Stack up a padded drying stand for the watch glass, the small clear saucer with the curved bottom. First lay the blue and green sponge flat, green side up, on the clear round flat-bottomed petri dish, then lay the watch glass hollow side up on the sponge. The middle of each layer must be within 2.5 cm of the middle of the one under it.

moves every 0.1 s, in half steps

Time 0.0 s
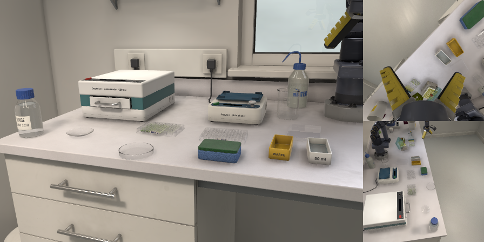C517 R578514396493600499466498594088e602452438

R500500500500500500489
R490508506500502504500
R478522518500508509500
R463538529499514515500
R451550536498518521500
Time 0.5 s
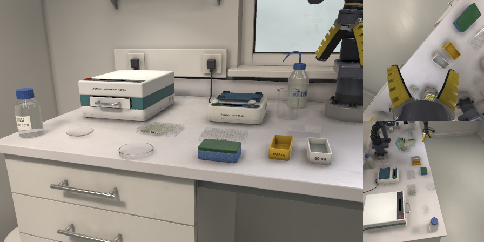C517 R573520400484599500474496596078e602452440

R444554541498520526500
R442556545500522527500
R441556547500522527500
R443556543500522527500
R443558543498522526500
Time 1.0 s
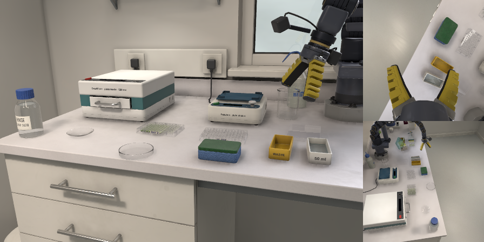C517 R557535412461592506495492600078e600459441

R443558543497522528500
R443556543499522529500
R443558543500522527500
R442560545498522526500
R440558544498522526500
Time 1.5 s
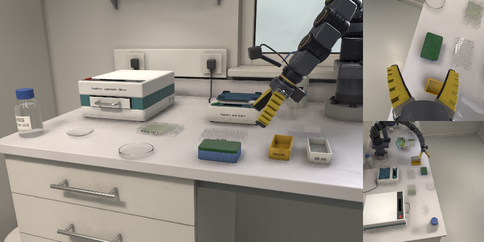C517 R541551424441579515517494598078e595475443

R443556543498522526500
R445554542498522526500
R454546535498518521500
R465532525499512515500
R480520517500506509500
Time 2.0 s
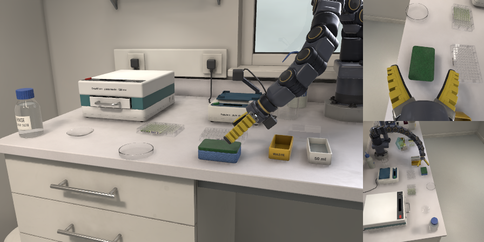C517 R530563433431568524533499595078e585493448

hold
hold
R500500500
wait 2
R491512500500502500500
R483526503
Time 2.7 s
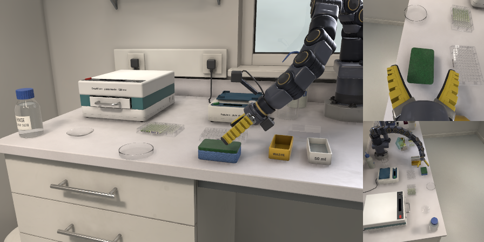C517 R528564434430567525533500594078e584496449

R480536504
R484536501
R493534501
R497524501
R500514500
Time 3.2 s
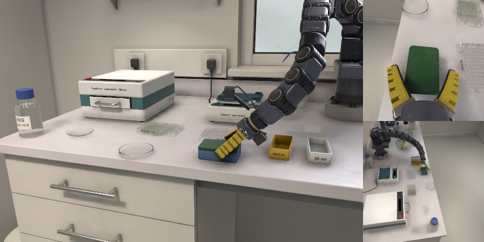C517 R525572435430567525534500594078e579504450

R500506500
hold
hold
R500500500500500500464
hold
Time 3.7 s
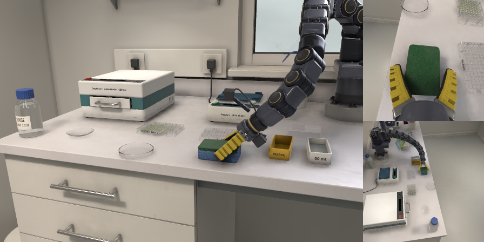C517 R525573435430567525534500594064e579505450

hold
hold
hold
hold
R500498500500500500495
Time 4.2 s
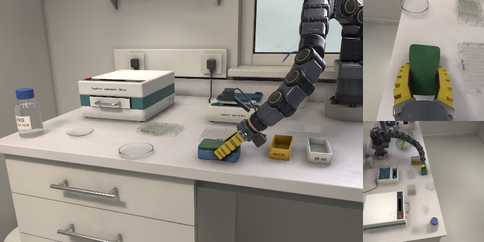C517 R525573435430567525534500594047e579505450

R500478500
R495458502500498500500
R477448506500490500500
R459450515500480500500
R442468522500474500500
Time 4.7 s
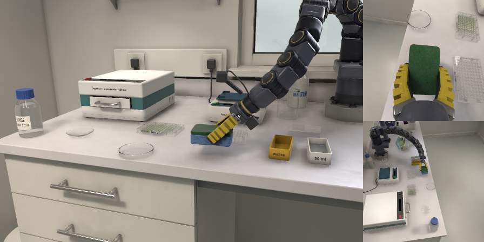C517 R519562437428567518524500597052e579495452

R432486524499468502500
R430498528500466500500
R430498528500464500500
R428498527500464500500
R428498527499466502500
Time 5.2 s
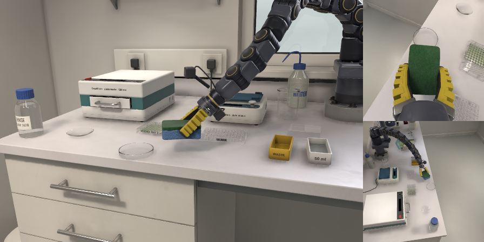C517 R502562443426567497496500600053e566493466

R431498526499466502500
R438498525500470500500
R452500521500476500500
R467500513500482500500
R483500507
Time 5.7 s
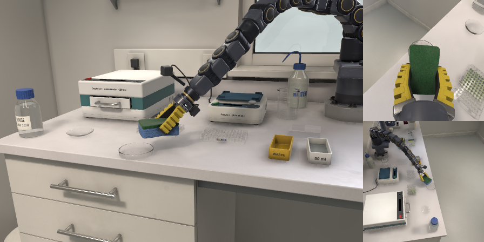C517 R488562449429567479472500596047e554495478

R495498502
hold
hold
hold
R487502494
R474506489
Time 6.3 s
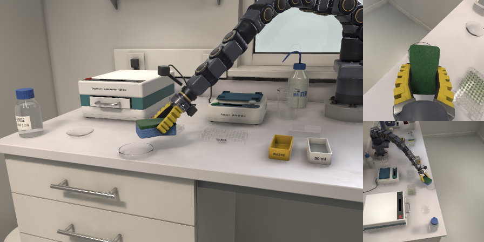C517 R485562449429567478471500596046e553495478

R470508488
R470508492
R469508491501500503500
R470510489
R470510488
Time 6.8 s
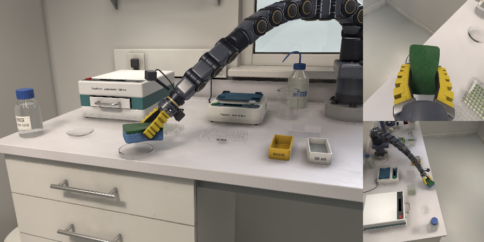C517 R477564446428566478471500596046e550503476

R472516488
R477522488
R485524495e500562500
R495524497e503540495
R500518500e502520496
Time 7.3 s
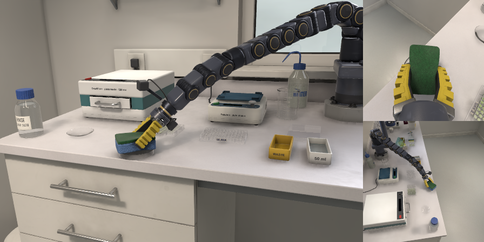C517 R473570444429567478471500596047e549519477

R500506500500500500500e500508500
Re500502500
hold
R500500500500500500531
hold
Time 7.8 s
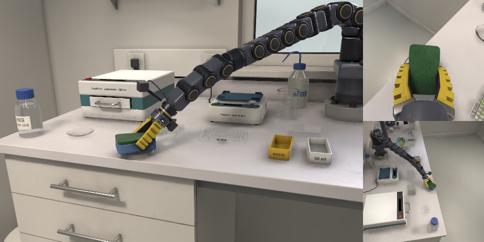C517 R473570444429567478471500596057e549520477

hold
hold
R500498500
R506480501e497470510
R516460504501498498500
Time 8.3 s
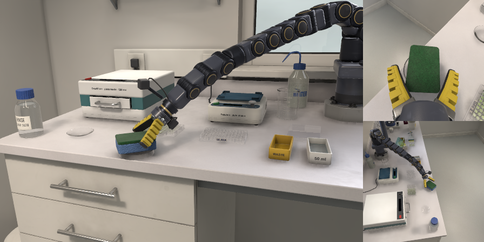C517 R474567444429566478471500596078e549518478

R530460508502496496500
R544472511504492493500
R551478514506490492500
R564484516510488489500
R580490520512484486500
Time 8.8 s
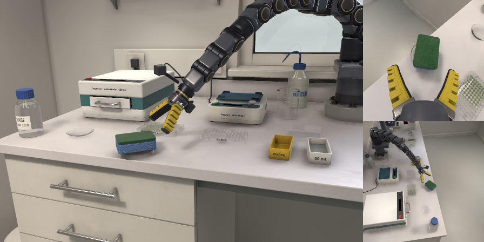C517 R488560448436573476462497592078e552495479

R584494524512482486500
R573492523513484488500
R565494517512486490500
R568498512511486487500
R579498517512484486500
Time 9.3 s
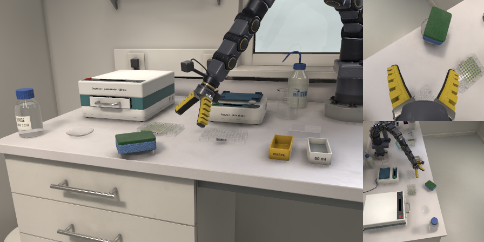C517 R505559453446581476450493586078e558479478

R595498520513480484500
R604500525515478483500
R606502529518478482500
R605506528518478482500
R603508527516478481500
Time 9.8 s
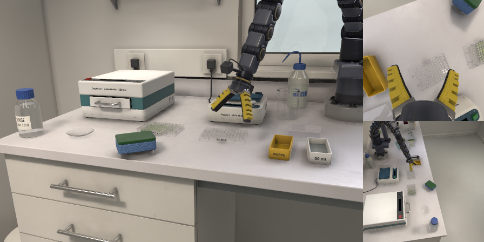C517 R535559460466592479432491572078e567469480

R602512529516478481500
R602514529518478482500
R602516529517478484500
R602522529515478483500e536500478
R600522528515480483500e536506473
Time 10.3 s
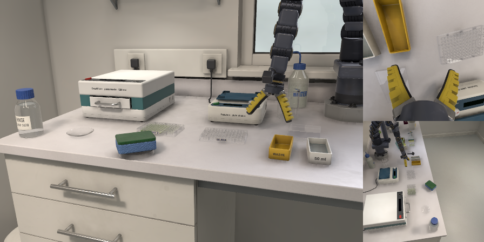C517 R562563467484598488418493556078e577466477

R604524529516478481500e538510468
R598522527515478483500
R592520526515480483500
R573516519511486487500
R554512513507490490500
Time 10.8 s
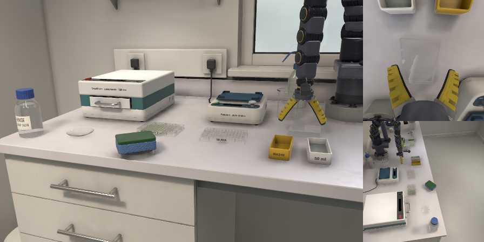C517 R584568473498600498409499542078e588470468

R528506507
R508502502
hold
hold
hold
R499514502503500499500
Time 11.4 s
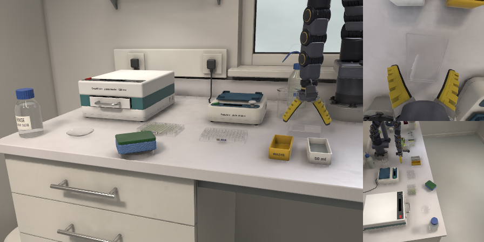C517 R588569474500600499408500540078e589471466

R498530504
R498534504
R499526502
R500514500
hold
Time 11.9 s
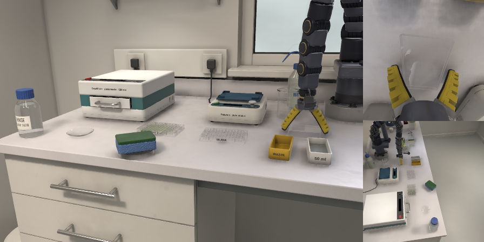C517 R588575474500600500408500540078e590478462

hold
hold
R500500500500500500488
hold
hold
hold
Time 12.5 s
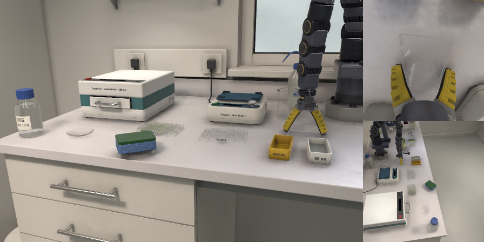C517 R588575474500600500408500540070e590478462

hold
hold
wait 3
Re508504493
hold
Re520506487
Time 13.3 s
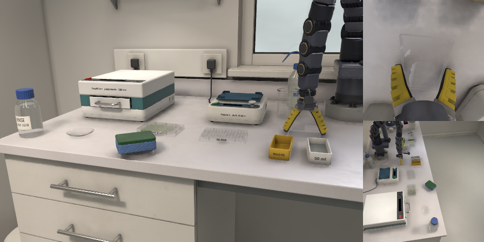C517 R588575474500600500408500540070e591478461

Re526510484
Re528510485
R500496500
R500490500
R500484500
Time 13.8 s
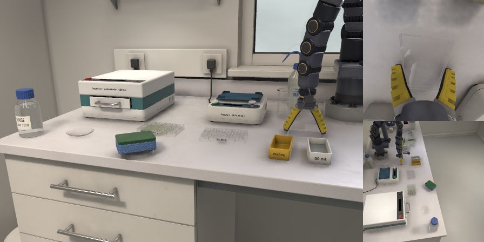C517 R588574474500600500408500540070e595479459

R500478500
R499470497
R497466496e492458521
R490468488e479460525
R476474472e483468512
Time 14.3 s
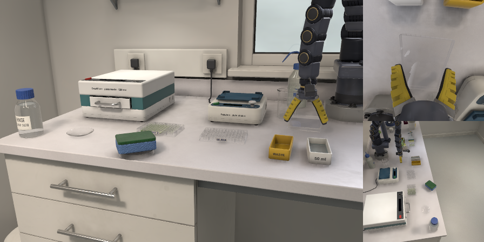C517 R587567473501600500408500540070e593469464

R461482461e508488484
R457492456500498500500
R456496454
R457498452
R455498451500500500500
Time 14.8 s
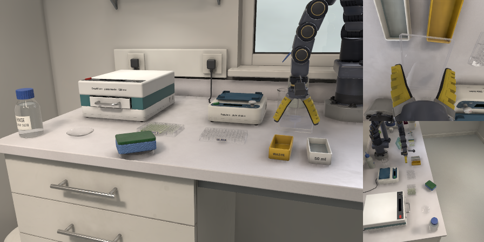C517 R576564461500600500408500539070e597471457

R455498451
R457498452500498500500e473510500
R455498451e460506505
R461498458e462506505
R468498466e466504505
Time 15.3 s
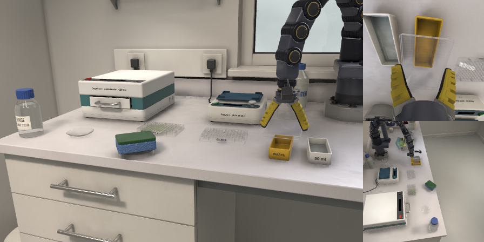C517 R564564449500600501407500538070e591474457

R478498478e477502502
R489500490499500502500
hold
hold
R502500501
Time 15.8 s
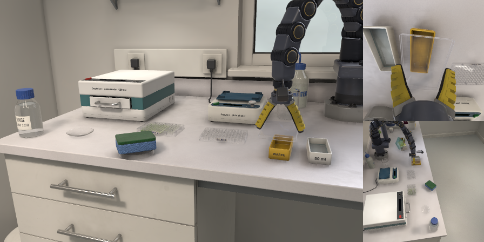C517 R561564446500600500407500538070e588474457

hold
hold
R496508489
R492516480498502499500
R493520483
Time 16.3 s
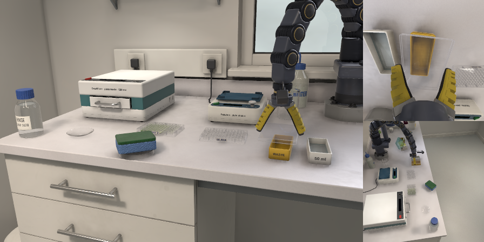C517 R561566444500600500408500538070e586476457

R495520488
R497520492
R498518499
R499512502
hold
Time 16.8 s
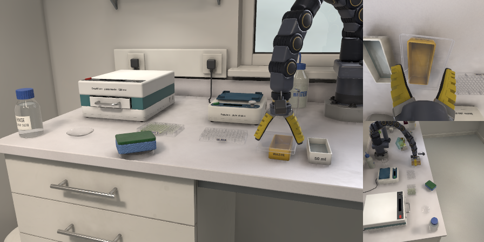C517 R560570442500600499408500538070e584481458

hold
hold
R502500501500500500510
R502500501500500500507
hold
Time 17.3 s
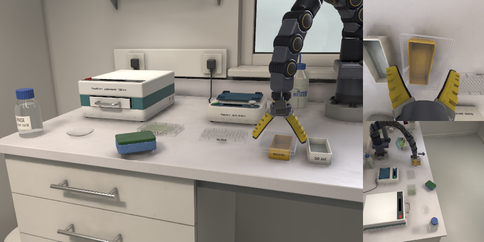C517 R560570442500600499408500538079e584481458

hold
R500486500500504500500
R499460502499508497500
R497450505496524496500
R496460509492546494500
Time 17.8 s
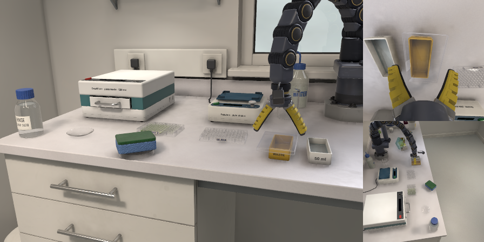C517 R560564443502600498411502546077e585475458

R496472512488560492500
R497480514487566489500
R499484515488566487500
R497486514488566487500
R496490516488566487500
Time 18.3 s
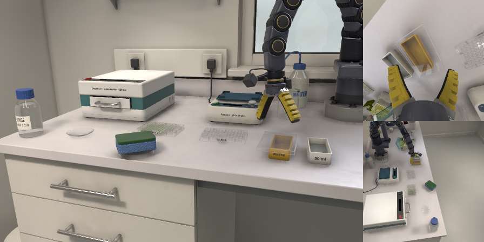C517 R559558447506599484453517587077e582469463

R496492513487564485500e472484529
R496494516489564481500
R496496516490564479500
R495496515489564477500
R496500516490562475500
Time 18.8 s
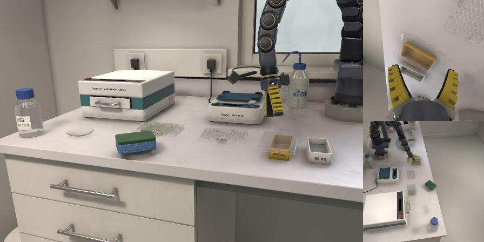C517 R558557451508595469515529594077e576466472

R496502516491562473500
R496500516491562473500
R495500515492560471500
R496498513493558470500e473504540
R497500514492558467500
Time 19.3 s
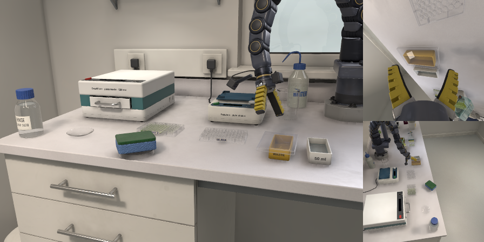C517 R557557455511589456570525567077e569467482

R497500514493558465500
R496500516494556463500
R496500516493556461500
R496500516494556459500
R496500516494554459500
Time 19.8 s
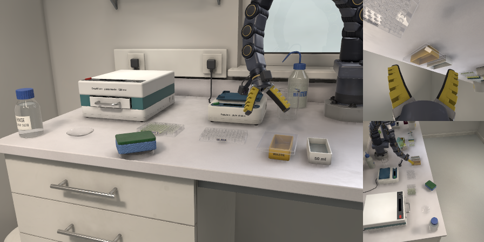C517 R556557459513581443598498520077e564470492

R497500514495552457500
R497502514494550454500
R496502516495548453500
R496504516495548453500
R496504516495548451500
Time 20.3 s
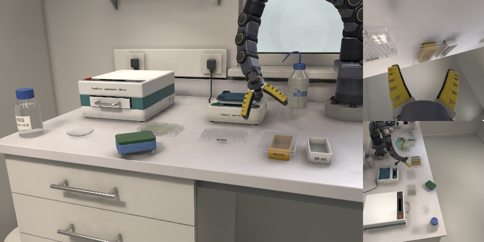C517 R556557463516572433590461480077e559474502

R496506516496546449500
R496510516496544449500
R497512514495542446500
R496512513495540446500
R495512515496540449500
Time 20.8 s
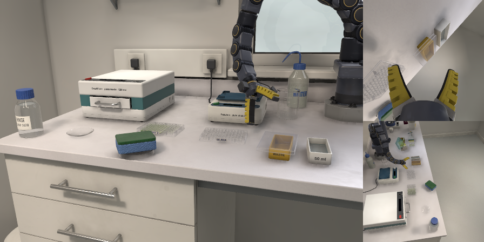C517 R555560467518560422542423451077e555482511

R497510514497534456500
R499508511497524465500
R499506506497514479500
hold
R500500500501502498500
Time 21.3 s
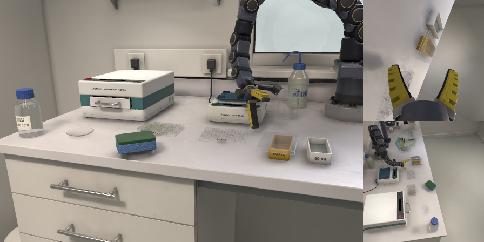C517 R554562469517553417510415448077e554487516

hold
hold
hold
R500500500499500502460
R500500500500500500460
R500500500500500500460
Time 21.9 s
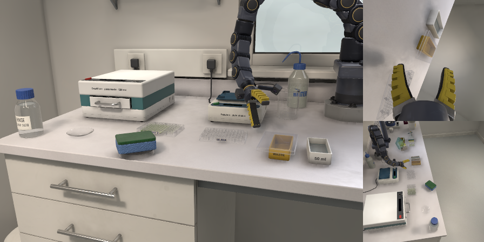C517 R554562469516553417510415448055e554487516

R500500500500500500472
hold
hold
R502510496
R504526488
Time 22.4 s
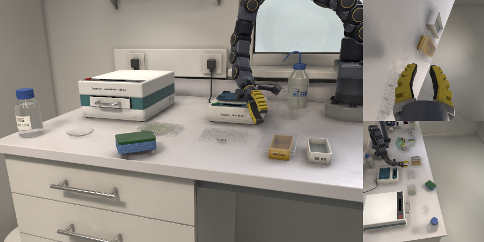C517 R554562469516553417510415448029e554488516

R504536479499502502500
R505538476
R506530474
R505516471
R504506470
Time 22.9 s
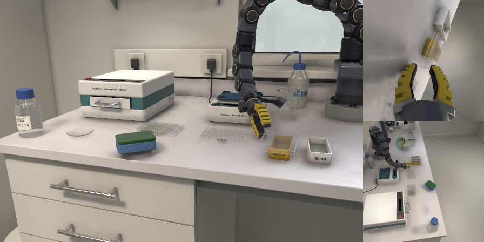C517 R556570463515553417510415448028e553496511

R505504471e501504480
R504502479e502502487
R503502490e501500494
Re501500498
hold
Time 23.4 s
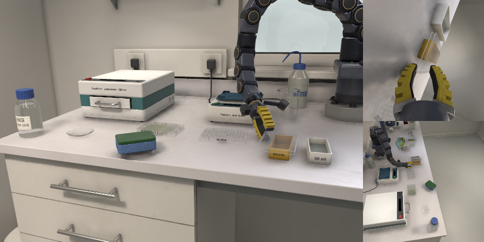C517 R556571458515553416510415448028e553496508

hold
R502500501500500500472
hold
R500500500
hold
hold
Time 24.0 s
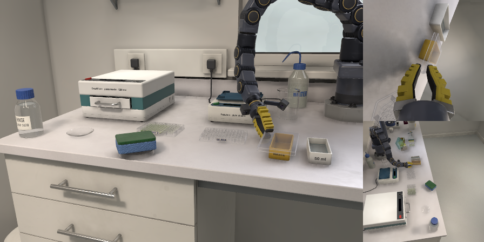C517 R556570458515552416510415449010e553496508

hold
R501490498500500500500
R502468496495500497500
R502450492488500496500
R504438484482500496500
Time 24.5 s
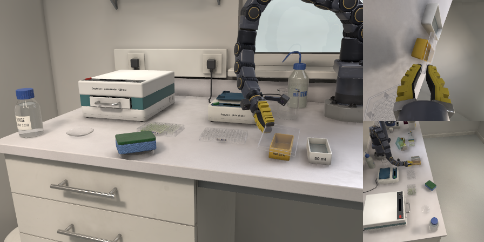C517 R557565457516548414509412453006e553493509

R504432478482500496500
R504430475486500497500
R494428481492504498500
R475428496496510500500
R454444513498520499500e510454530
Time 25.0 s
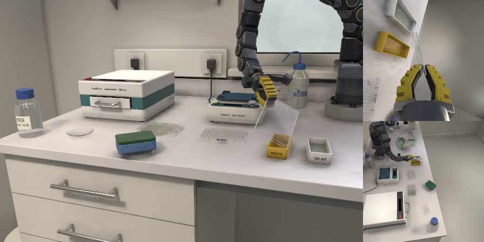C517 R555546453513538409505408462001e557480508

R432468524501530498500e502474541
R421486528503534499500e496490538
R417492528501536498500
R417492528501538498500
R416490530502538501500
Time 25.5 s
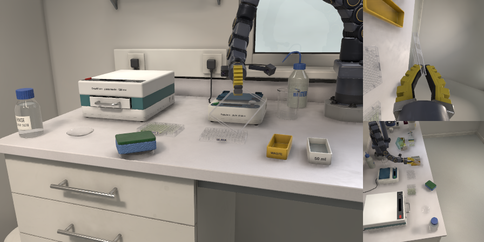C517 R535541460485539409492408462001e557476517

R415490527502536501500
R414494529503536499500
R417496528501538498500
R419498529501538498500
R416500530503536499500
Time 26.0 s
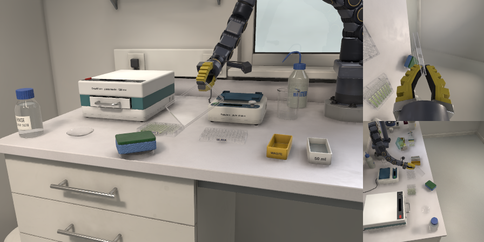C517 R512539468456541420479409465001e555476520

R414498529502536501500
R417502528502538501500
R417504528502538501500
R414506529503536499500
R417510528501536498500
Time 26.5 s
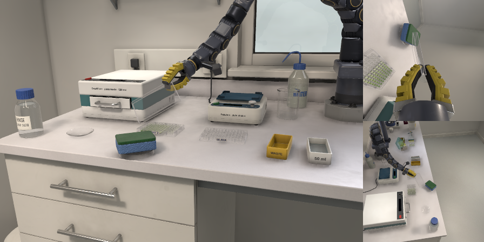C517 R490540476432542439468409473001e552480516

R417510528502536501500
R417512528503538499500
R417514528503538499500
R415512527502538501500
R418514526502536501500
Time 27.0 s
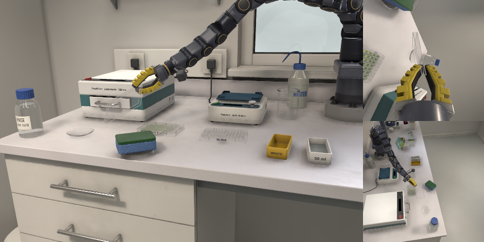C517 R470543483418543463460410483001e546490506

R420512525502534501500
R435510519502528501500
R459506511500518500500
R470500510501512503500
R479504507500508500500
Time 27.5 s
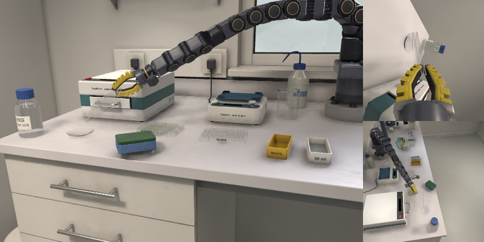C517 R453546489411543486457410492001e541503503

R489502499
hold
R501502498
hold
R500500500
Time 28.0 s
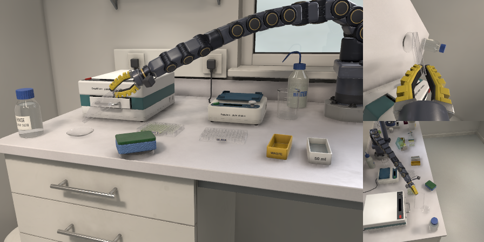C517 R451546489411543487457410493001e540506505

hold
hold
R501514489499500497500
R502528479500498496500
R501530480
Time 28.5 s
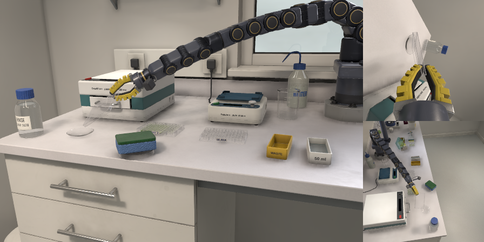C517 R452549487412545487456411493001e540510505

R503526490e502526492
R503522499500500500500e499504488
R507516499
R513518502
R515518501
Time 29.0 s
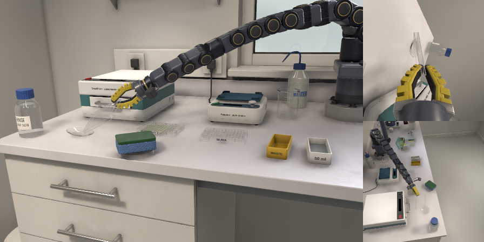C517 R453555486412545486456411493001e541512501

R511514501
hold
hold
hold
hold
R518498496500498496500
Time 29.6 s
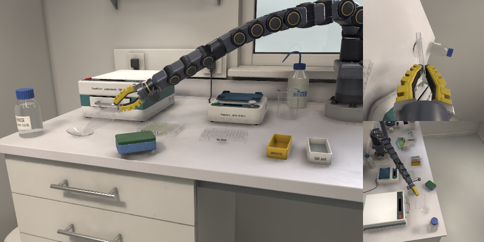C517 R454556486412545486456411493002e541511500

R534496490
R544492484501496494500
R546496485502496492500
R544490484502496492500
R546494485503496490500
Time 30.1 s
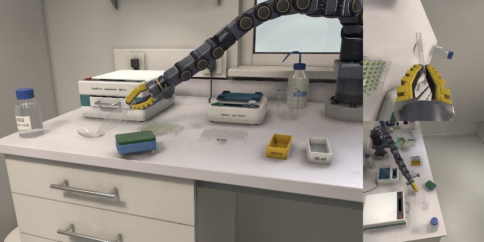C517 R464555483414549484452413491001e546500495

R544492484503496490500
R544496484503496490500
R543492486503496490500
R545492487503496490500
R545496487501496494500
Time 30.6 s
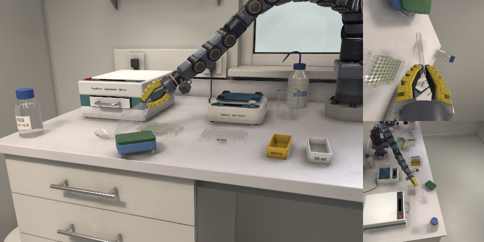C517 R477553479420556482445417487001e552491494

R543496486500496496500
R545500487502496496500
R546500487501494498500
R546502487
R546502487498496499500
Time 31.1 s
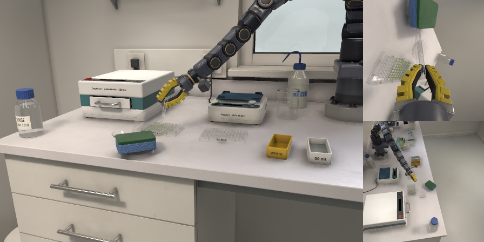C517 R488552475421558478445418485001e562489495

R546502489501496498500
R544500488501496498500
R546502489501494498500
R545498487500494500500e498484530
R541498489500494500500e492482521
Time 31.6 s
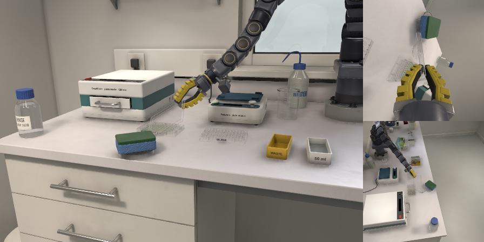C517 R502552471422557475445418483001e564485503

R535500493e494484513
R520500496501498498500
R508500497501498498500
hold
hold
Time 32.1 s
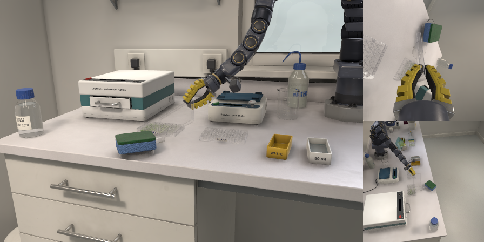C517 R507552470423558473445418481001e564483505

hold
R498490499
R500476500
R507456499500494500500
R516448495497486501500
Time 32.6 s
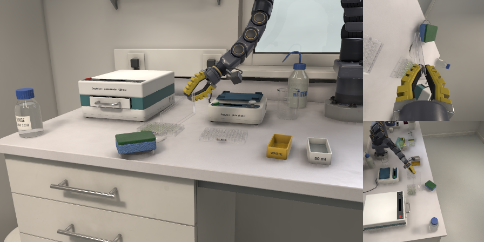C517 R507547470423558472446418480000e564479506

R530462490495476502500
R537480489494468504500e508494551
R542492487494464504500e506504550
R545498487495464502500e509510549
R544496488495464502500e511516550
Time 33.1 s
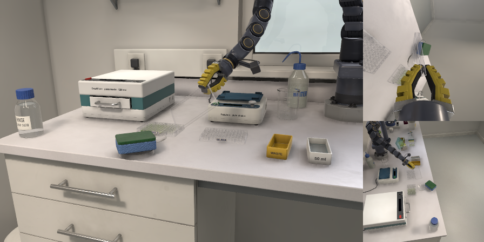C517 R518541466435554447456416469000e567477519

R545496487494464504500e512518548
R542496487494464504500e511518541
R543498486496462504500e502508528
R544500488496462504500e488492510
R547500486494462504500
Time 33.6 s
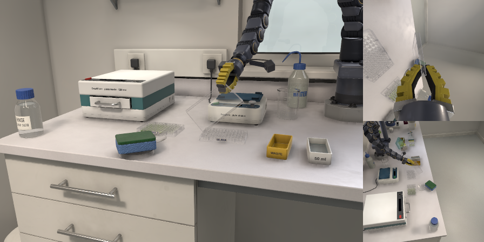C517 R529540463455549426471413461000e568479528

R548504484495462502500
R548504484495462502500
R547504486494464504500
R545504487492464503500
R545506487493464501500
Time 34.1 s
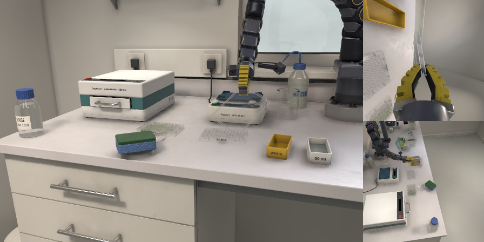C517 R542542459482544412487410458000e562476522

R545508487495464502500
R543508486494464504500
R542508487494464504500
R541508489494464504500
R538508490494468504500
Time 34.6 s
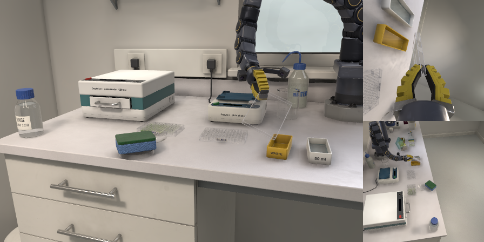C517 R553544456511539408503408461000e557478515

R534506490495474502500
R521504493497482501500
R511500496
hold
hold
hold
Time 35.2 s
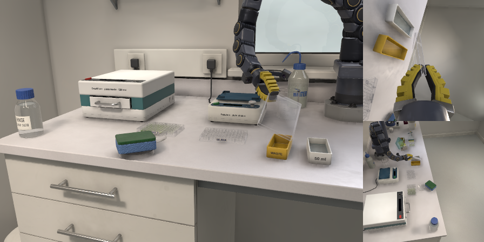C517 R558544455520537409507407464000e556480511

hold
R499518502501502503500
R498536504501504503500e492534512
R499546506502504501500
R499546511504504502500
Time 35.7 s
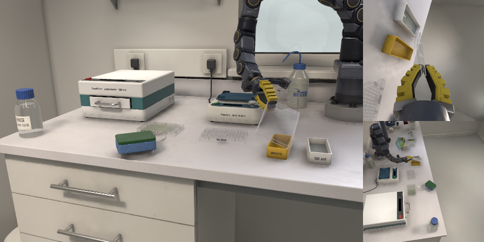C517 R557552455518538409508407463001e555485513

R498546517506502501500
R496544521510502503500
R497544519514500503500
R499544515514500503500
R499542511514500503500
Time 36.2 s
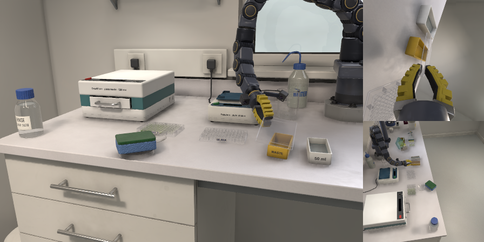C517 R557563460516545412509411456007e553493515

R498538508514500503500
R500534504514500503500
R500530504514500503500
R501518503
R500508500
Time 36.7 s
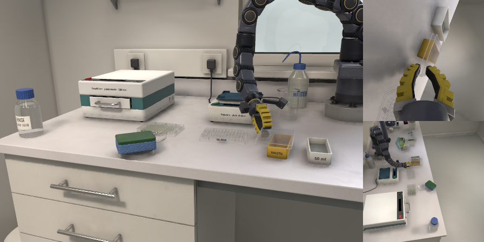C517 R556570461515552416510414449015e552496513

hold
hold
R501500498503500499510
R501500498503500499506
hold
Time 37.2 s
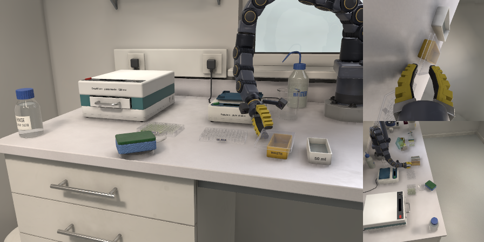C517 R556570461515552416510415449025e552497513

hold
R499498502
R498500517503500499500
R495498533
R494484539503500499500
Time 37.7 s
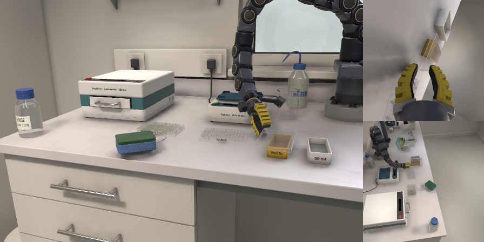C517 R556570465516554417510416447026e552496515

R495472538
R495468529
R496470518
R498482508
hold
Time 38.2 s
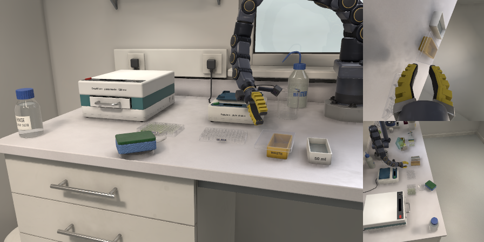C517 R555563471516554417510416447026e553489521

hold
R500500500
R500500500500500500540
R500500500500500500540
R500500500500500500540
R500500500500500500533
hold
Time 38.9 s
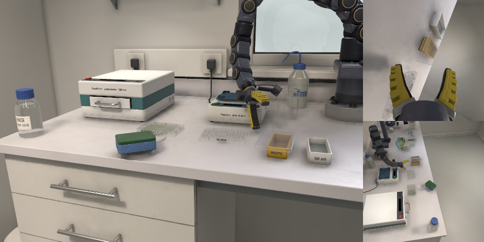C517 R555563471516554417510416447076e553489521

hold
R500496500
R501474498e506478505
R500454496501506498500
R499456484508526488500
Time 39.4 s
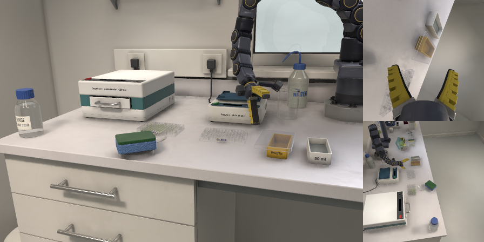C517 R555558471515554417508416446077e555484521

R502474474515544479500
R504492469520554474500
R504504469520556474500
R505510471521554472500
R504510473520554474500e526494484
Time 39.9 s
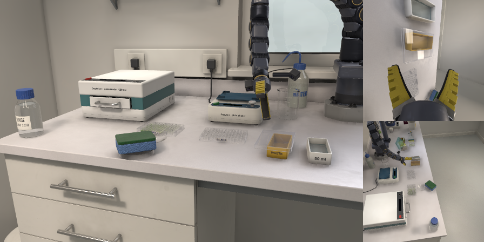C517 R556556463491567426463429440077e563477519

R506508474520550474500e521488459
R505508476519546476500e516476432
R502508479521548477500e517468412
R502508479521552475500
R504510475522556473500
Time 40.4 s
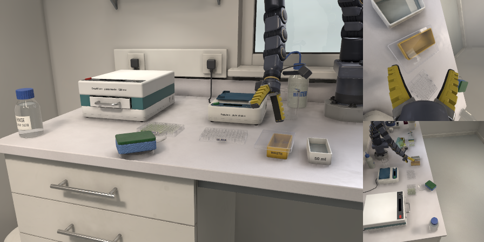C517 R557558457479583447424453455077e568471500

R504510475522556473500
R504510475522558473500
R502510474522558473500
R504510473522556473500
R504510470522556473500
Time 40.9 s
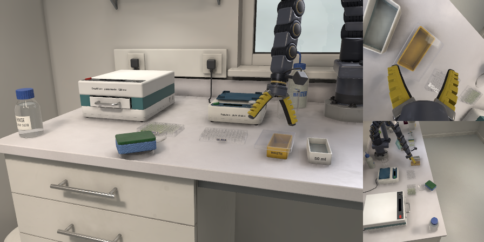C517 R558561450482596477402480496077e576467473

R506510470521556472500
R504510469520554474500
R504510473518546478500
R504508479513536482500
R503504486508524488500
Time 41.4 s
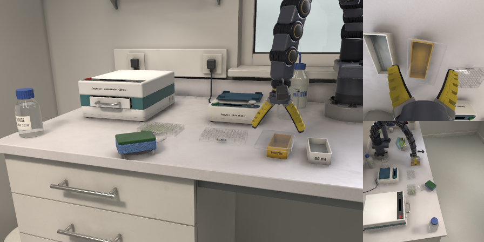C517 R559563443498600498407499537077e579471457

hold
hold
hold
hold
hold
R498504508496500500500
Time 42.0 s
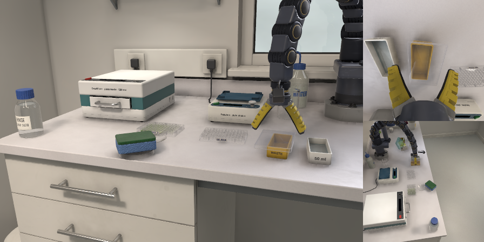C517 R559564442500600500409500541077e579471457

R497508514489500499500
R496512516483498498500
R498516517483498498500
R498522513487498498500
R501524507
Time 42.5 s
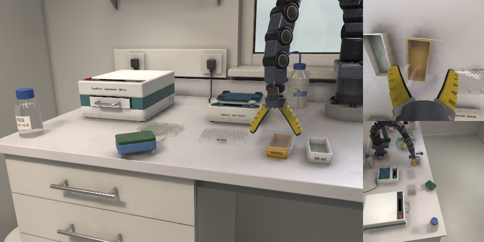C517 R559567446502599487409507540077e573473465

R501516503
hold
hold
hold
hold
R500500500500502500489
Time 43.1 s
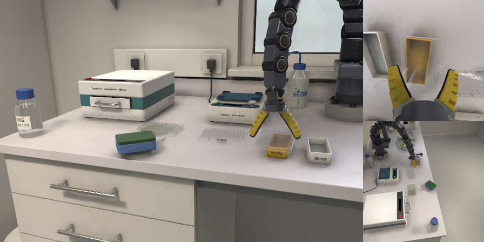C517 R559569446502599487409507540077e572475465

hold
hold
hold
hold
hold
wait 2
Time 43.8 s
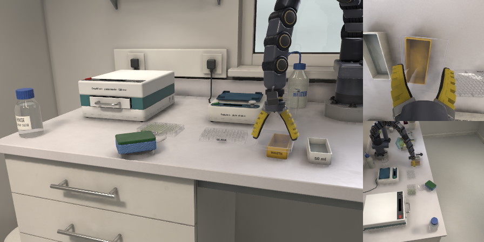C517 R559569446502599487409507541068e572475465

R500504500500498500504
R500508500498498499500
hold
hold
hold
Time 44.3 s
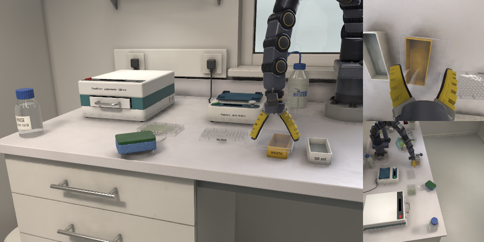C517 R559570446503599486409508540073e571476465

R500500500499500502493
hold
hold
R500502500
hold
R500502500500500500496
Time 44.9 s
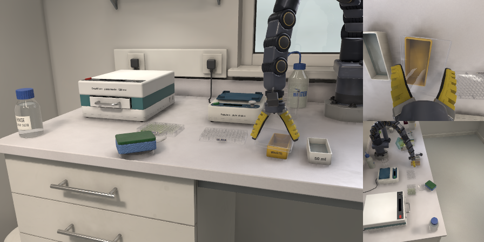C517 R559570446502599486409508540071e571476466

hold
hold
R500500500502500501510
hold
R500500500503502499500
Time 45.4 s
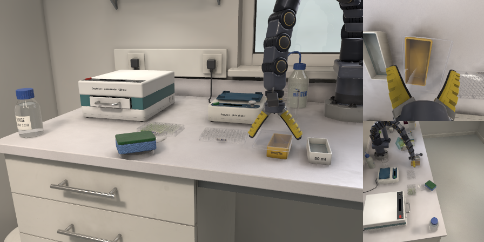C517 R559570446502599486409508540080e571476465

hold
R500500500500500500500
R500500500499500502491
hold
hold
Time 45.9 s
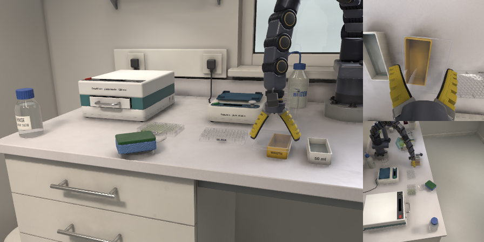C517 R559570446502599487409507541073e572476465

hold
hold
R500500500500500500493
hold
hold
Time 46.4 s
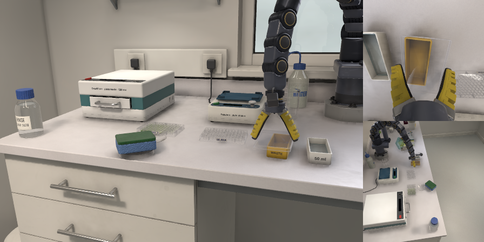C517 R559570446502599487409507541070e572476465

hold
hold
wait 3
R500494500
R500488500
R498482499
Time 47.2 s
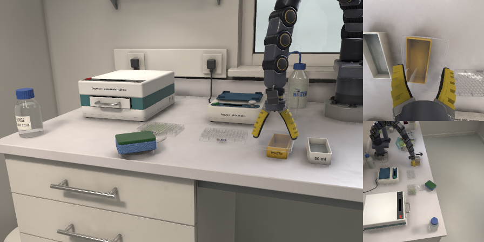C517 R559568446502599487409507541067e572474465

R502478501
R506480505
hold
R501498503
R500500500500500500509
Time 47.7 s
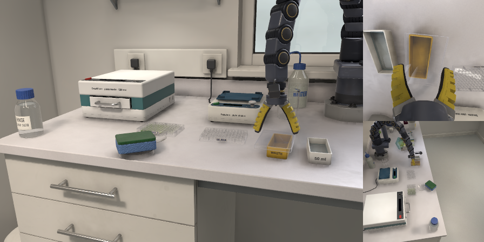C517 R560565447502599487409507541067e573471466

R499494497506500501500
R496488494514500503500
R496488491516500504500
R499490493517500502500
R500492496511500501500
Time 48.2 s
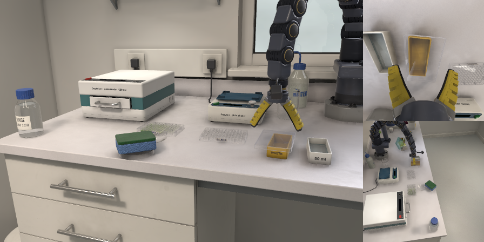C517 R559563445500600499409501541077e578470459

hold
hold
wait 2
R500510500503500495500
R501518503504498488500
R502526505505498485500
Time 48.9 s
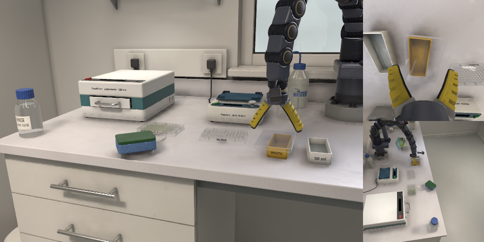C517 R559564445503600501409502541077e577472459

R503530508505498485500
R500530504503498490500
R499526502501500494500
R502516501
R502506501
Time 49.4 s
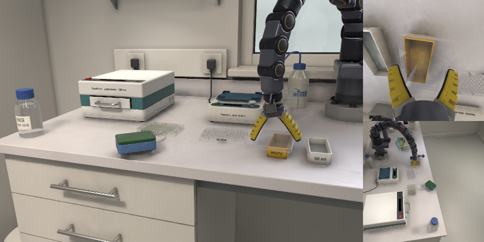C517 R559571446513599503409510540077e572479459

hold
hold
R500498500500500500489
hold
R500500500
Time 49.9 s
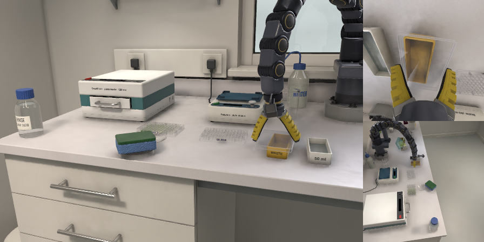C517 R560571446513599503409510540071e572479459

hold
hold
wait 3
R500500500502498501510
R500498500
R500496500
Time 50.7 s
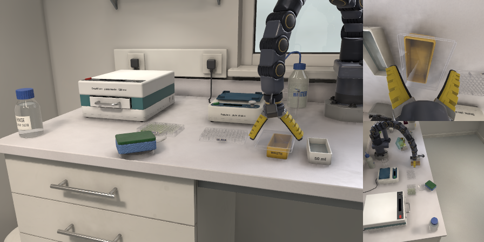C517 R560571446513599504409510539081e572479459

hold
R500500500
R500500500499500502491
R500500500
hold
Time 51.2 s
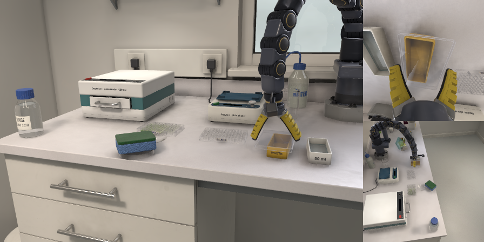C517 R559570446512599504409509539073e572478459

hold
hold
R500500500501500498493
hold
hold
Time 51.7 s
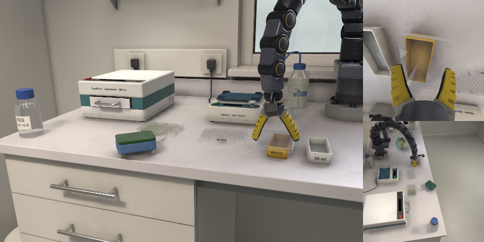C517 R560570446513599504409510539070e572478459

hold
hold
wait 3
R500494500
R500488500
R500478500
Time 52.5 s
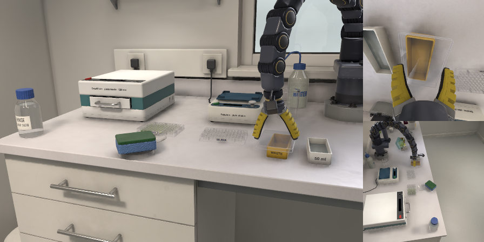C517 R560569446513599504409510539067e572477459

R503474504499500502500
R511480510
R509490509
hold
hold
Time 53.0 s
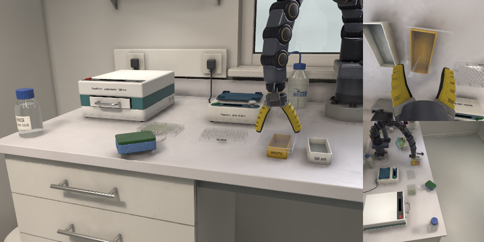C517 R561565448512599503409509539067e574473460

R497496496498500508509
R496492494495500515500
R496492494495500515500
R497496496496500513500
R497498496
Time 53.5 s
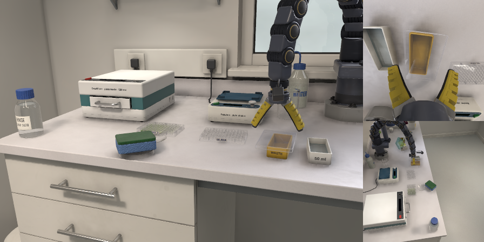C517 R560564447500600500408500539077e578470459

hold
R500498500
hold
hold
hold
R503518499
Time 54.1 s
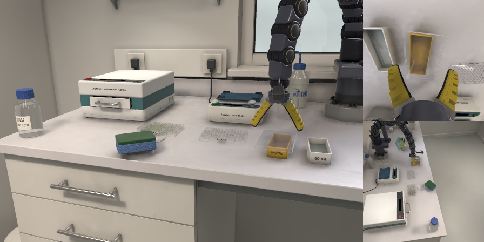C517 R560563446500600500408500539077e579470459

R504532497
R504536497
R503530499
R500516500
R498504499499502502500
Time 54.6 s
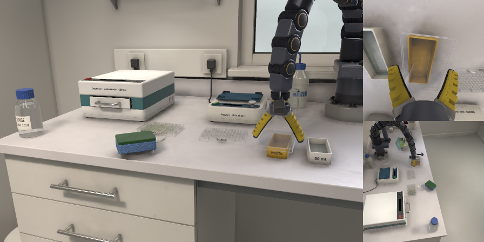C517 R561571446500600500408500539077e577476457

hold
hold
R500500500500500500489
hold
hold
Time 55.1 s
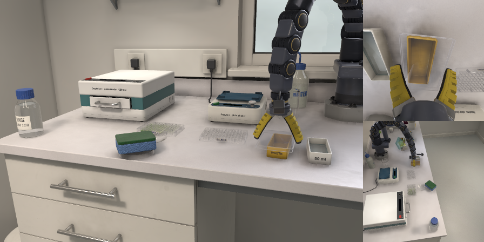C517 R561571446500600500408500540071e578476457

hold
hold
R500500500500500500496
hold
hold
R500498500500498500510
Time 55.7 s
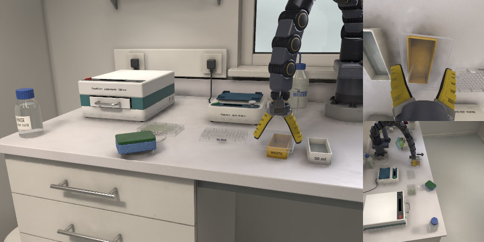C517 R561571446500600500408500540071e578476457

R500496500
hold
hold
hold
R498500499500500500491
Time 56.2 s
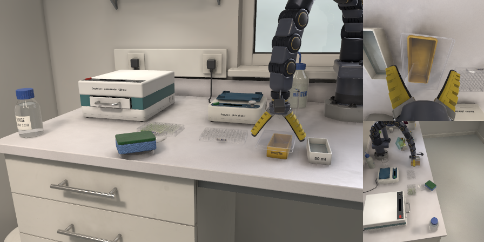C517 R561570446500600500408500539080e578476457

hold
R500500500
hold
hold
R500500500500500500493
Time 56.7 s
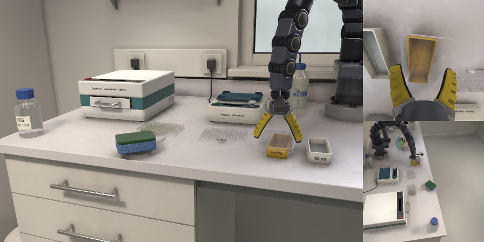C517 R561570446500600500408500539071e578476457

hold
hold
hold
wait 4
R500494500
R500486500
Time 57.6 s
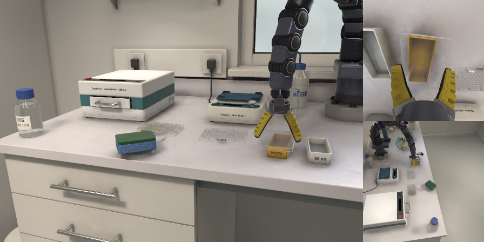C517 R561569446500600500408500539070e578476457

R500478500
R504474502
R516476517
R532482534
R544490546
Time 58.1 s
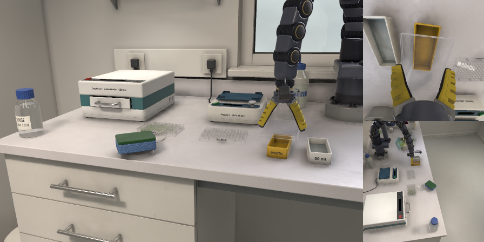C517 R564564450500600500408500539070e581469460

R548496551
R551502555501500498500
R551502555
R550500552
R552502553500502500500
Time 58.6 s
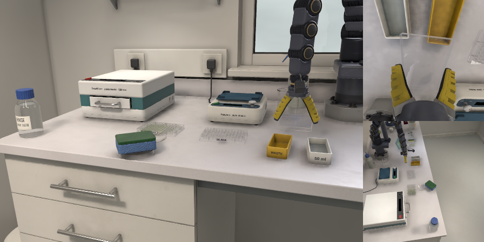C517 R579564465500600500408500539070e584465467

R549504554
R545510549
R532530534
R519550521
R505552507
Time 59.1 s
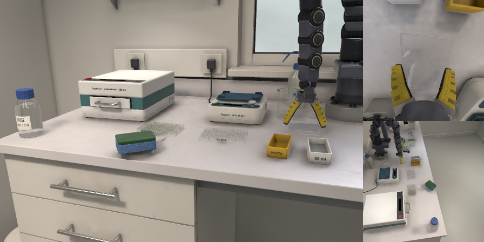C517 R588571474500600500408500540070e583471473

R501540503
R498520499
R500506500
hold
hold
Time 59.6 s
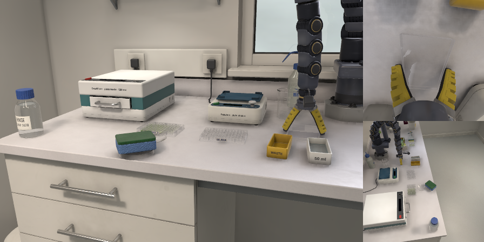C517 R588575474500600500408500540070e580477472

R502502501501500498510
R502502501501500498505
R500500500
hold
R498486499
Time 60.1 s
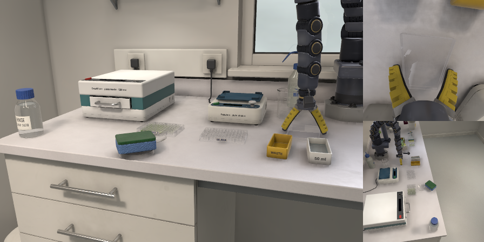C517 R588575474501600500408501540075e580477472

R494462499499500502500
R472452497494502504500
R438458494487504507500
R412470492484506510500
R397480491481506511500
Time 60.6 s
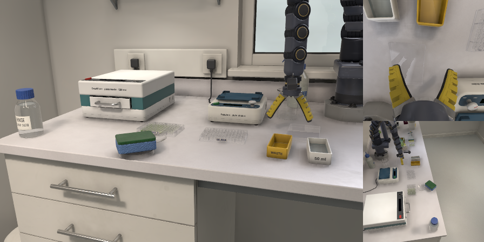C517 R574565473495599491410499543075e578467480

R390486492479506512500
R390488492480506513500
R396492493481506511500
R398494494481506511500
R400496495480506513500
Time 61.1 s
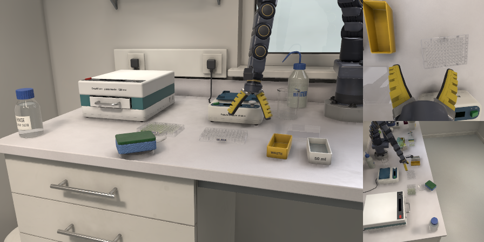C517 R545563471484595473412498548075e565469496

R405498493481506511500
R408502492482504509500
R411506494484504510500
R417508497486506511500
R420510498487506509500
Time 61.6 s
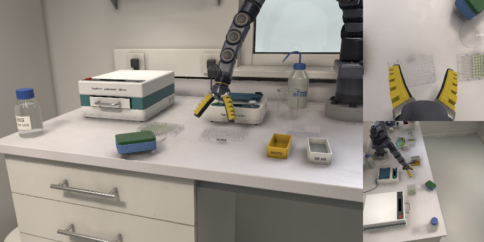C517 R521564469474588460415498552075e559479505

R425512498486506506500
R426508497487504509500e491548469
R427508495486504511500e478544473
R430510492485504508500e475550474
R428508493487504509500
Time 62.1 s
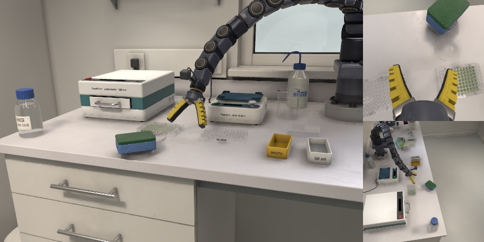C517 R501566468466580450417499556075e555493497

R429510494487504509500
R429510494487504509500
R431510495485506508500
R438512494487504507500e469560513
R446512496488504505500e470548521
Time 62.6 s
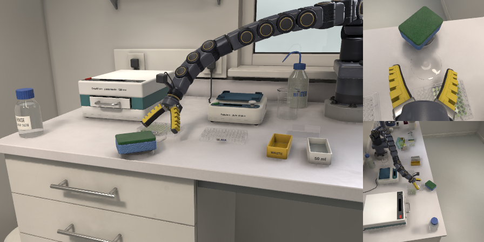C517 R483569467458571443419499558075e548510497

R463506497491504504500e478532518
R485504499
hold
R499500502500500500500
hold
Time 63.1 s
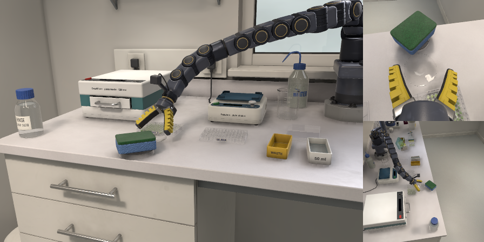C517 R480570467457568441419500559075e545514499

hold
R501510494
R504520488e497508496
R503522490e496508500
R500518496e496510503
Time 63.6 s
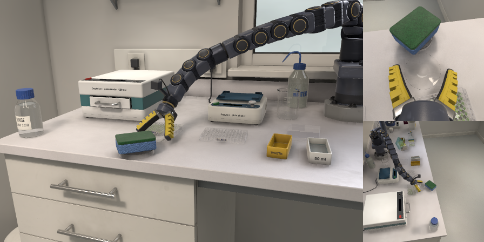C517 R480574465457569441420500559075e544516499

R500510500e498508504
R501504498e500502500
hold
hold
R500500500500500500487
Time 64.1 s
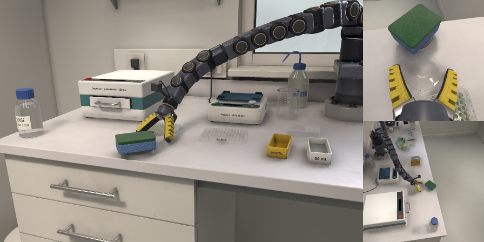C517 R480574465457569441420500559075e544517499

hold
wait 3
R500500500500500500496
hold
hold
R500502500
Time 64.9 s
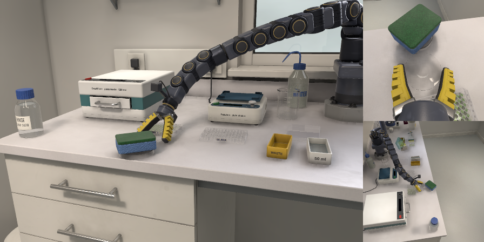C517 R480574465457569441420500559066e544517499

Re494492508
Re489486513
hold
Re492492512
hold
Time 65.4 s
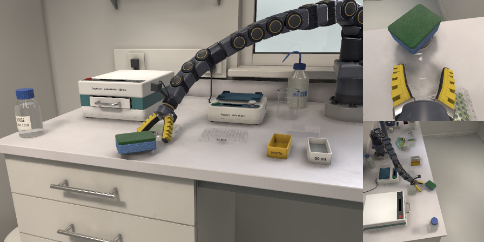C517 R480574465457569441420500560066e542514501

Re492496516
R500496504
R500486513
R500470513
R501456512
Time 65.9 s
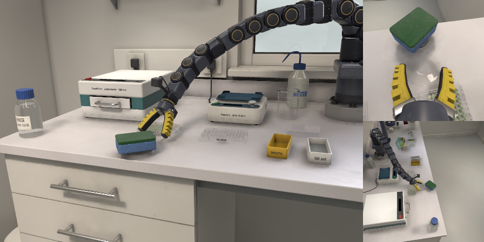C517 R480570467457569441420500559063e541509504

R500444504499502502500
R500442500499504502500
R499462497
R499488497
hold
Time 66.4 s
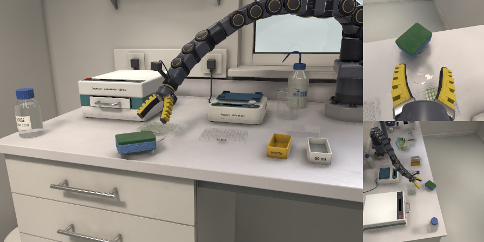C517 R480561467455568442421499561063e541499505

hold
R499520497500500500512
R497542492
R498552490
R498550490501502498500
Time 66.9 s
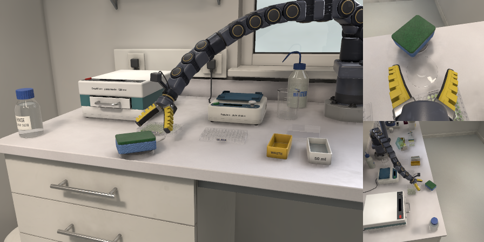C517 R480568466455568442421500561075e541506504

R498542495
R499532497
R499516502
hold
hold
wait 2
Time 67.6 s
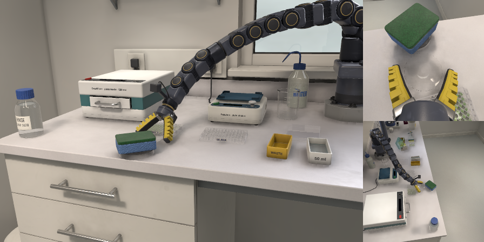C517 R479575465455569443421500561076e541513503

R500500500500500500486
hold
hold
hold
hold
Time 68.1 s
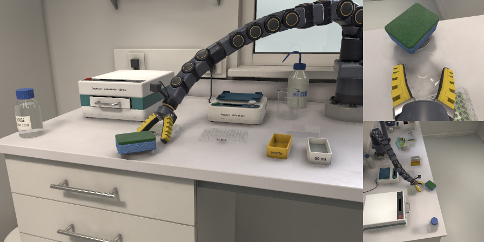C517 R479575465455569443421500561066e541513503

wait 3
R500496500
R501490503
R500482504
R499476506
R499468506
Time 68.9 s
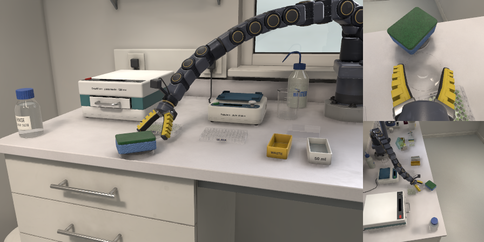C517 R480572466455569443421500562066e541510503

R499460506
R500452504
R500446500497504501500
R497456487496514504500
R494474477496524509500
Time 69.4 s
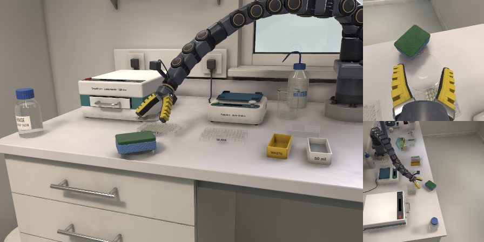C517 R479560466452567443424500565066e542498503

R493488474496530513500
R492496476496534513500
R493504474495534511500
R490500470495534511500
R489500463497536505500
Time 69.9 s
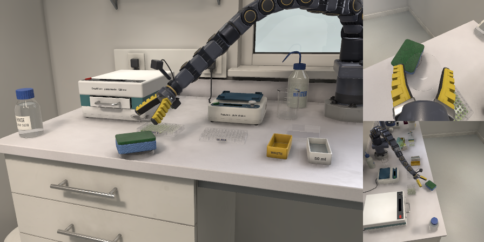C517 R477558459430558458447496584066e548498489

R487500458499534502500
R487500460499524497500
R489498472500514496500
R487492487501510498500
R490496488500508496500
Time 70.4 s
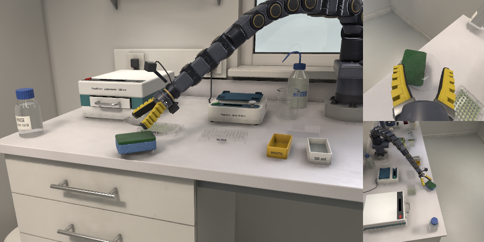C517 R474558451424559473464497593066e548500479

R498504481500504491500
R500508478499504488500
R496504476499504488500
R491498478500506491500
R496502478501506489500
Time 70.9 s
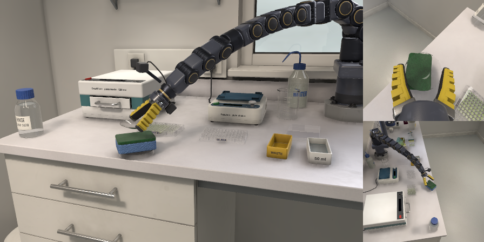C517 R472559445428566477469500595066e548508480

R498500486
hold
R500498500500500500500
hold
hold
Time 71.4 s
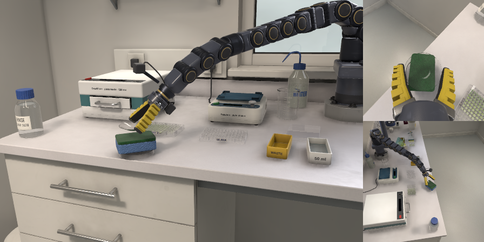C517 R472559444430568478471500596066e548512478

R498512499e501510494
R497524496e502522487
R498526499503500499500e504526488
R500522500e502520492
R502514501500500500500
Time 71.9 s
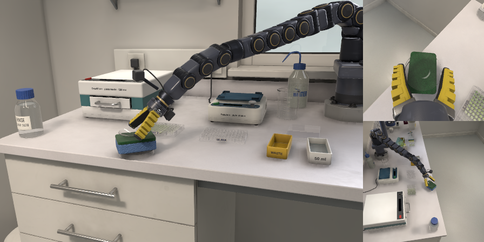C517 R472563443430568479471500596066e548516476

hold
hold
hold
R500500500500500500514
hold
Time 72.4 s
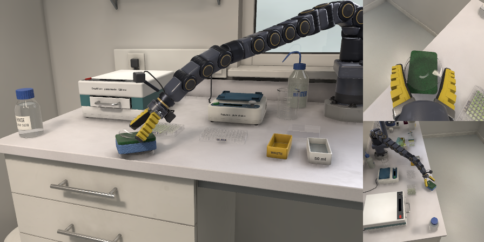C517 R472564443430568479471500596077e548516476

hold
hold
hold
hold
R500498500
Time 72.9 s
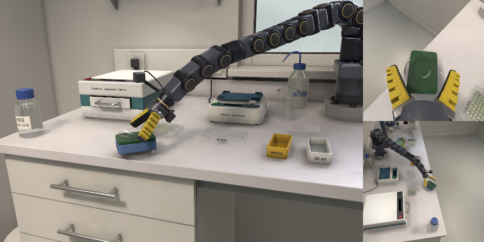C517 R472564443430568479471500596080e548516476

R506480501e498474513
R516456504499500497500e498438517
R531436509502500492500e504402518
R542428514504500487500e512386513
R541440516505500485500e515408510
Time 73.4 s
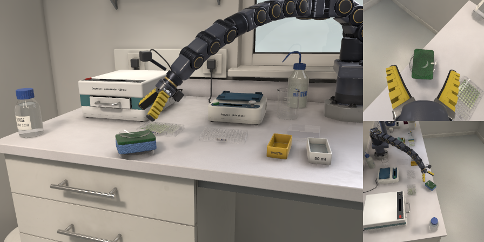C517 R479550446434573480471500596080e549497479

R534456512504500487500e514452521
R530464511504500487500e513490533
R531464509502500487500e513502536
R530462508501500489500e513502529
R523468507503500490500e510502521
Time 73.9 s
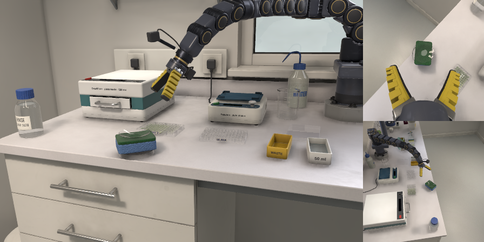C517 R488540448443580482471500596080e553491487

R513484504e504504509
hold
hold
hold
hold
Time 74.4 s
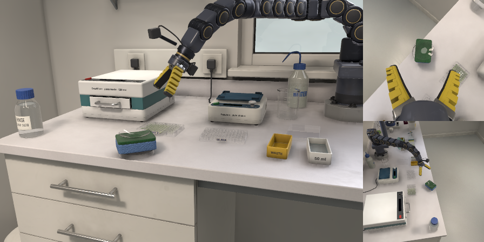C517 R489539449444581483471500596080e554491488

hold
hold
hold
hold
hold
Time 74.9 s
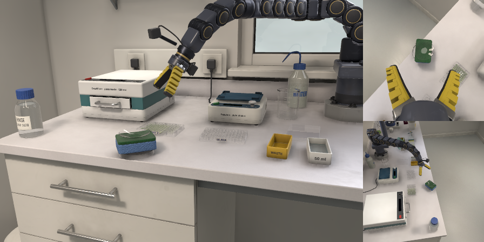C517 R489539448444581483471500596080e554491488

done
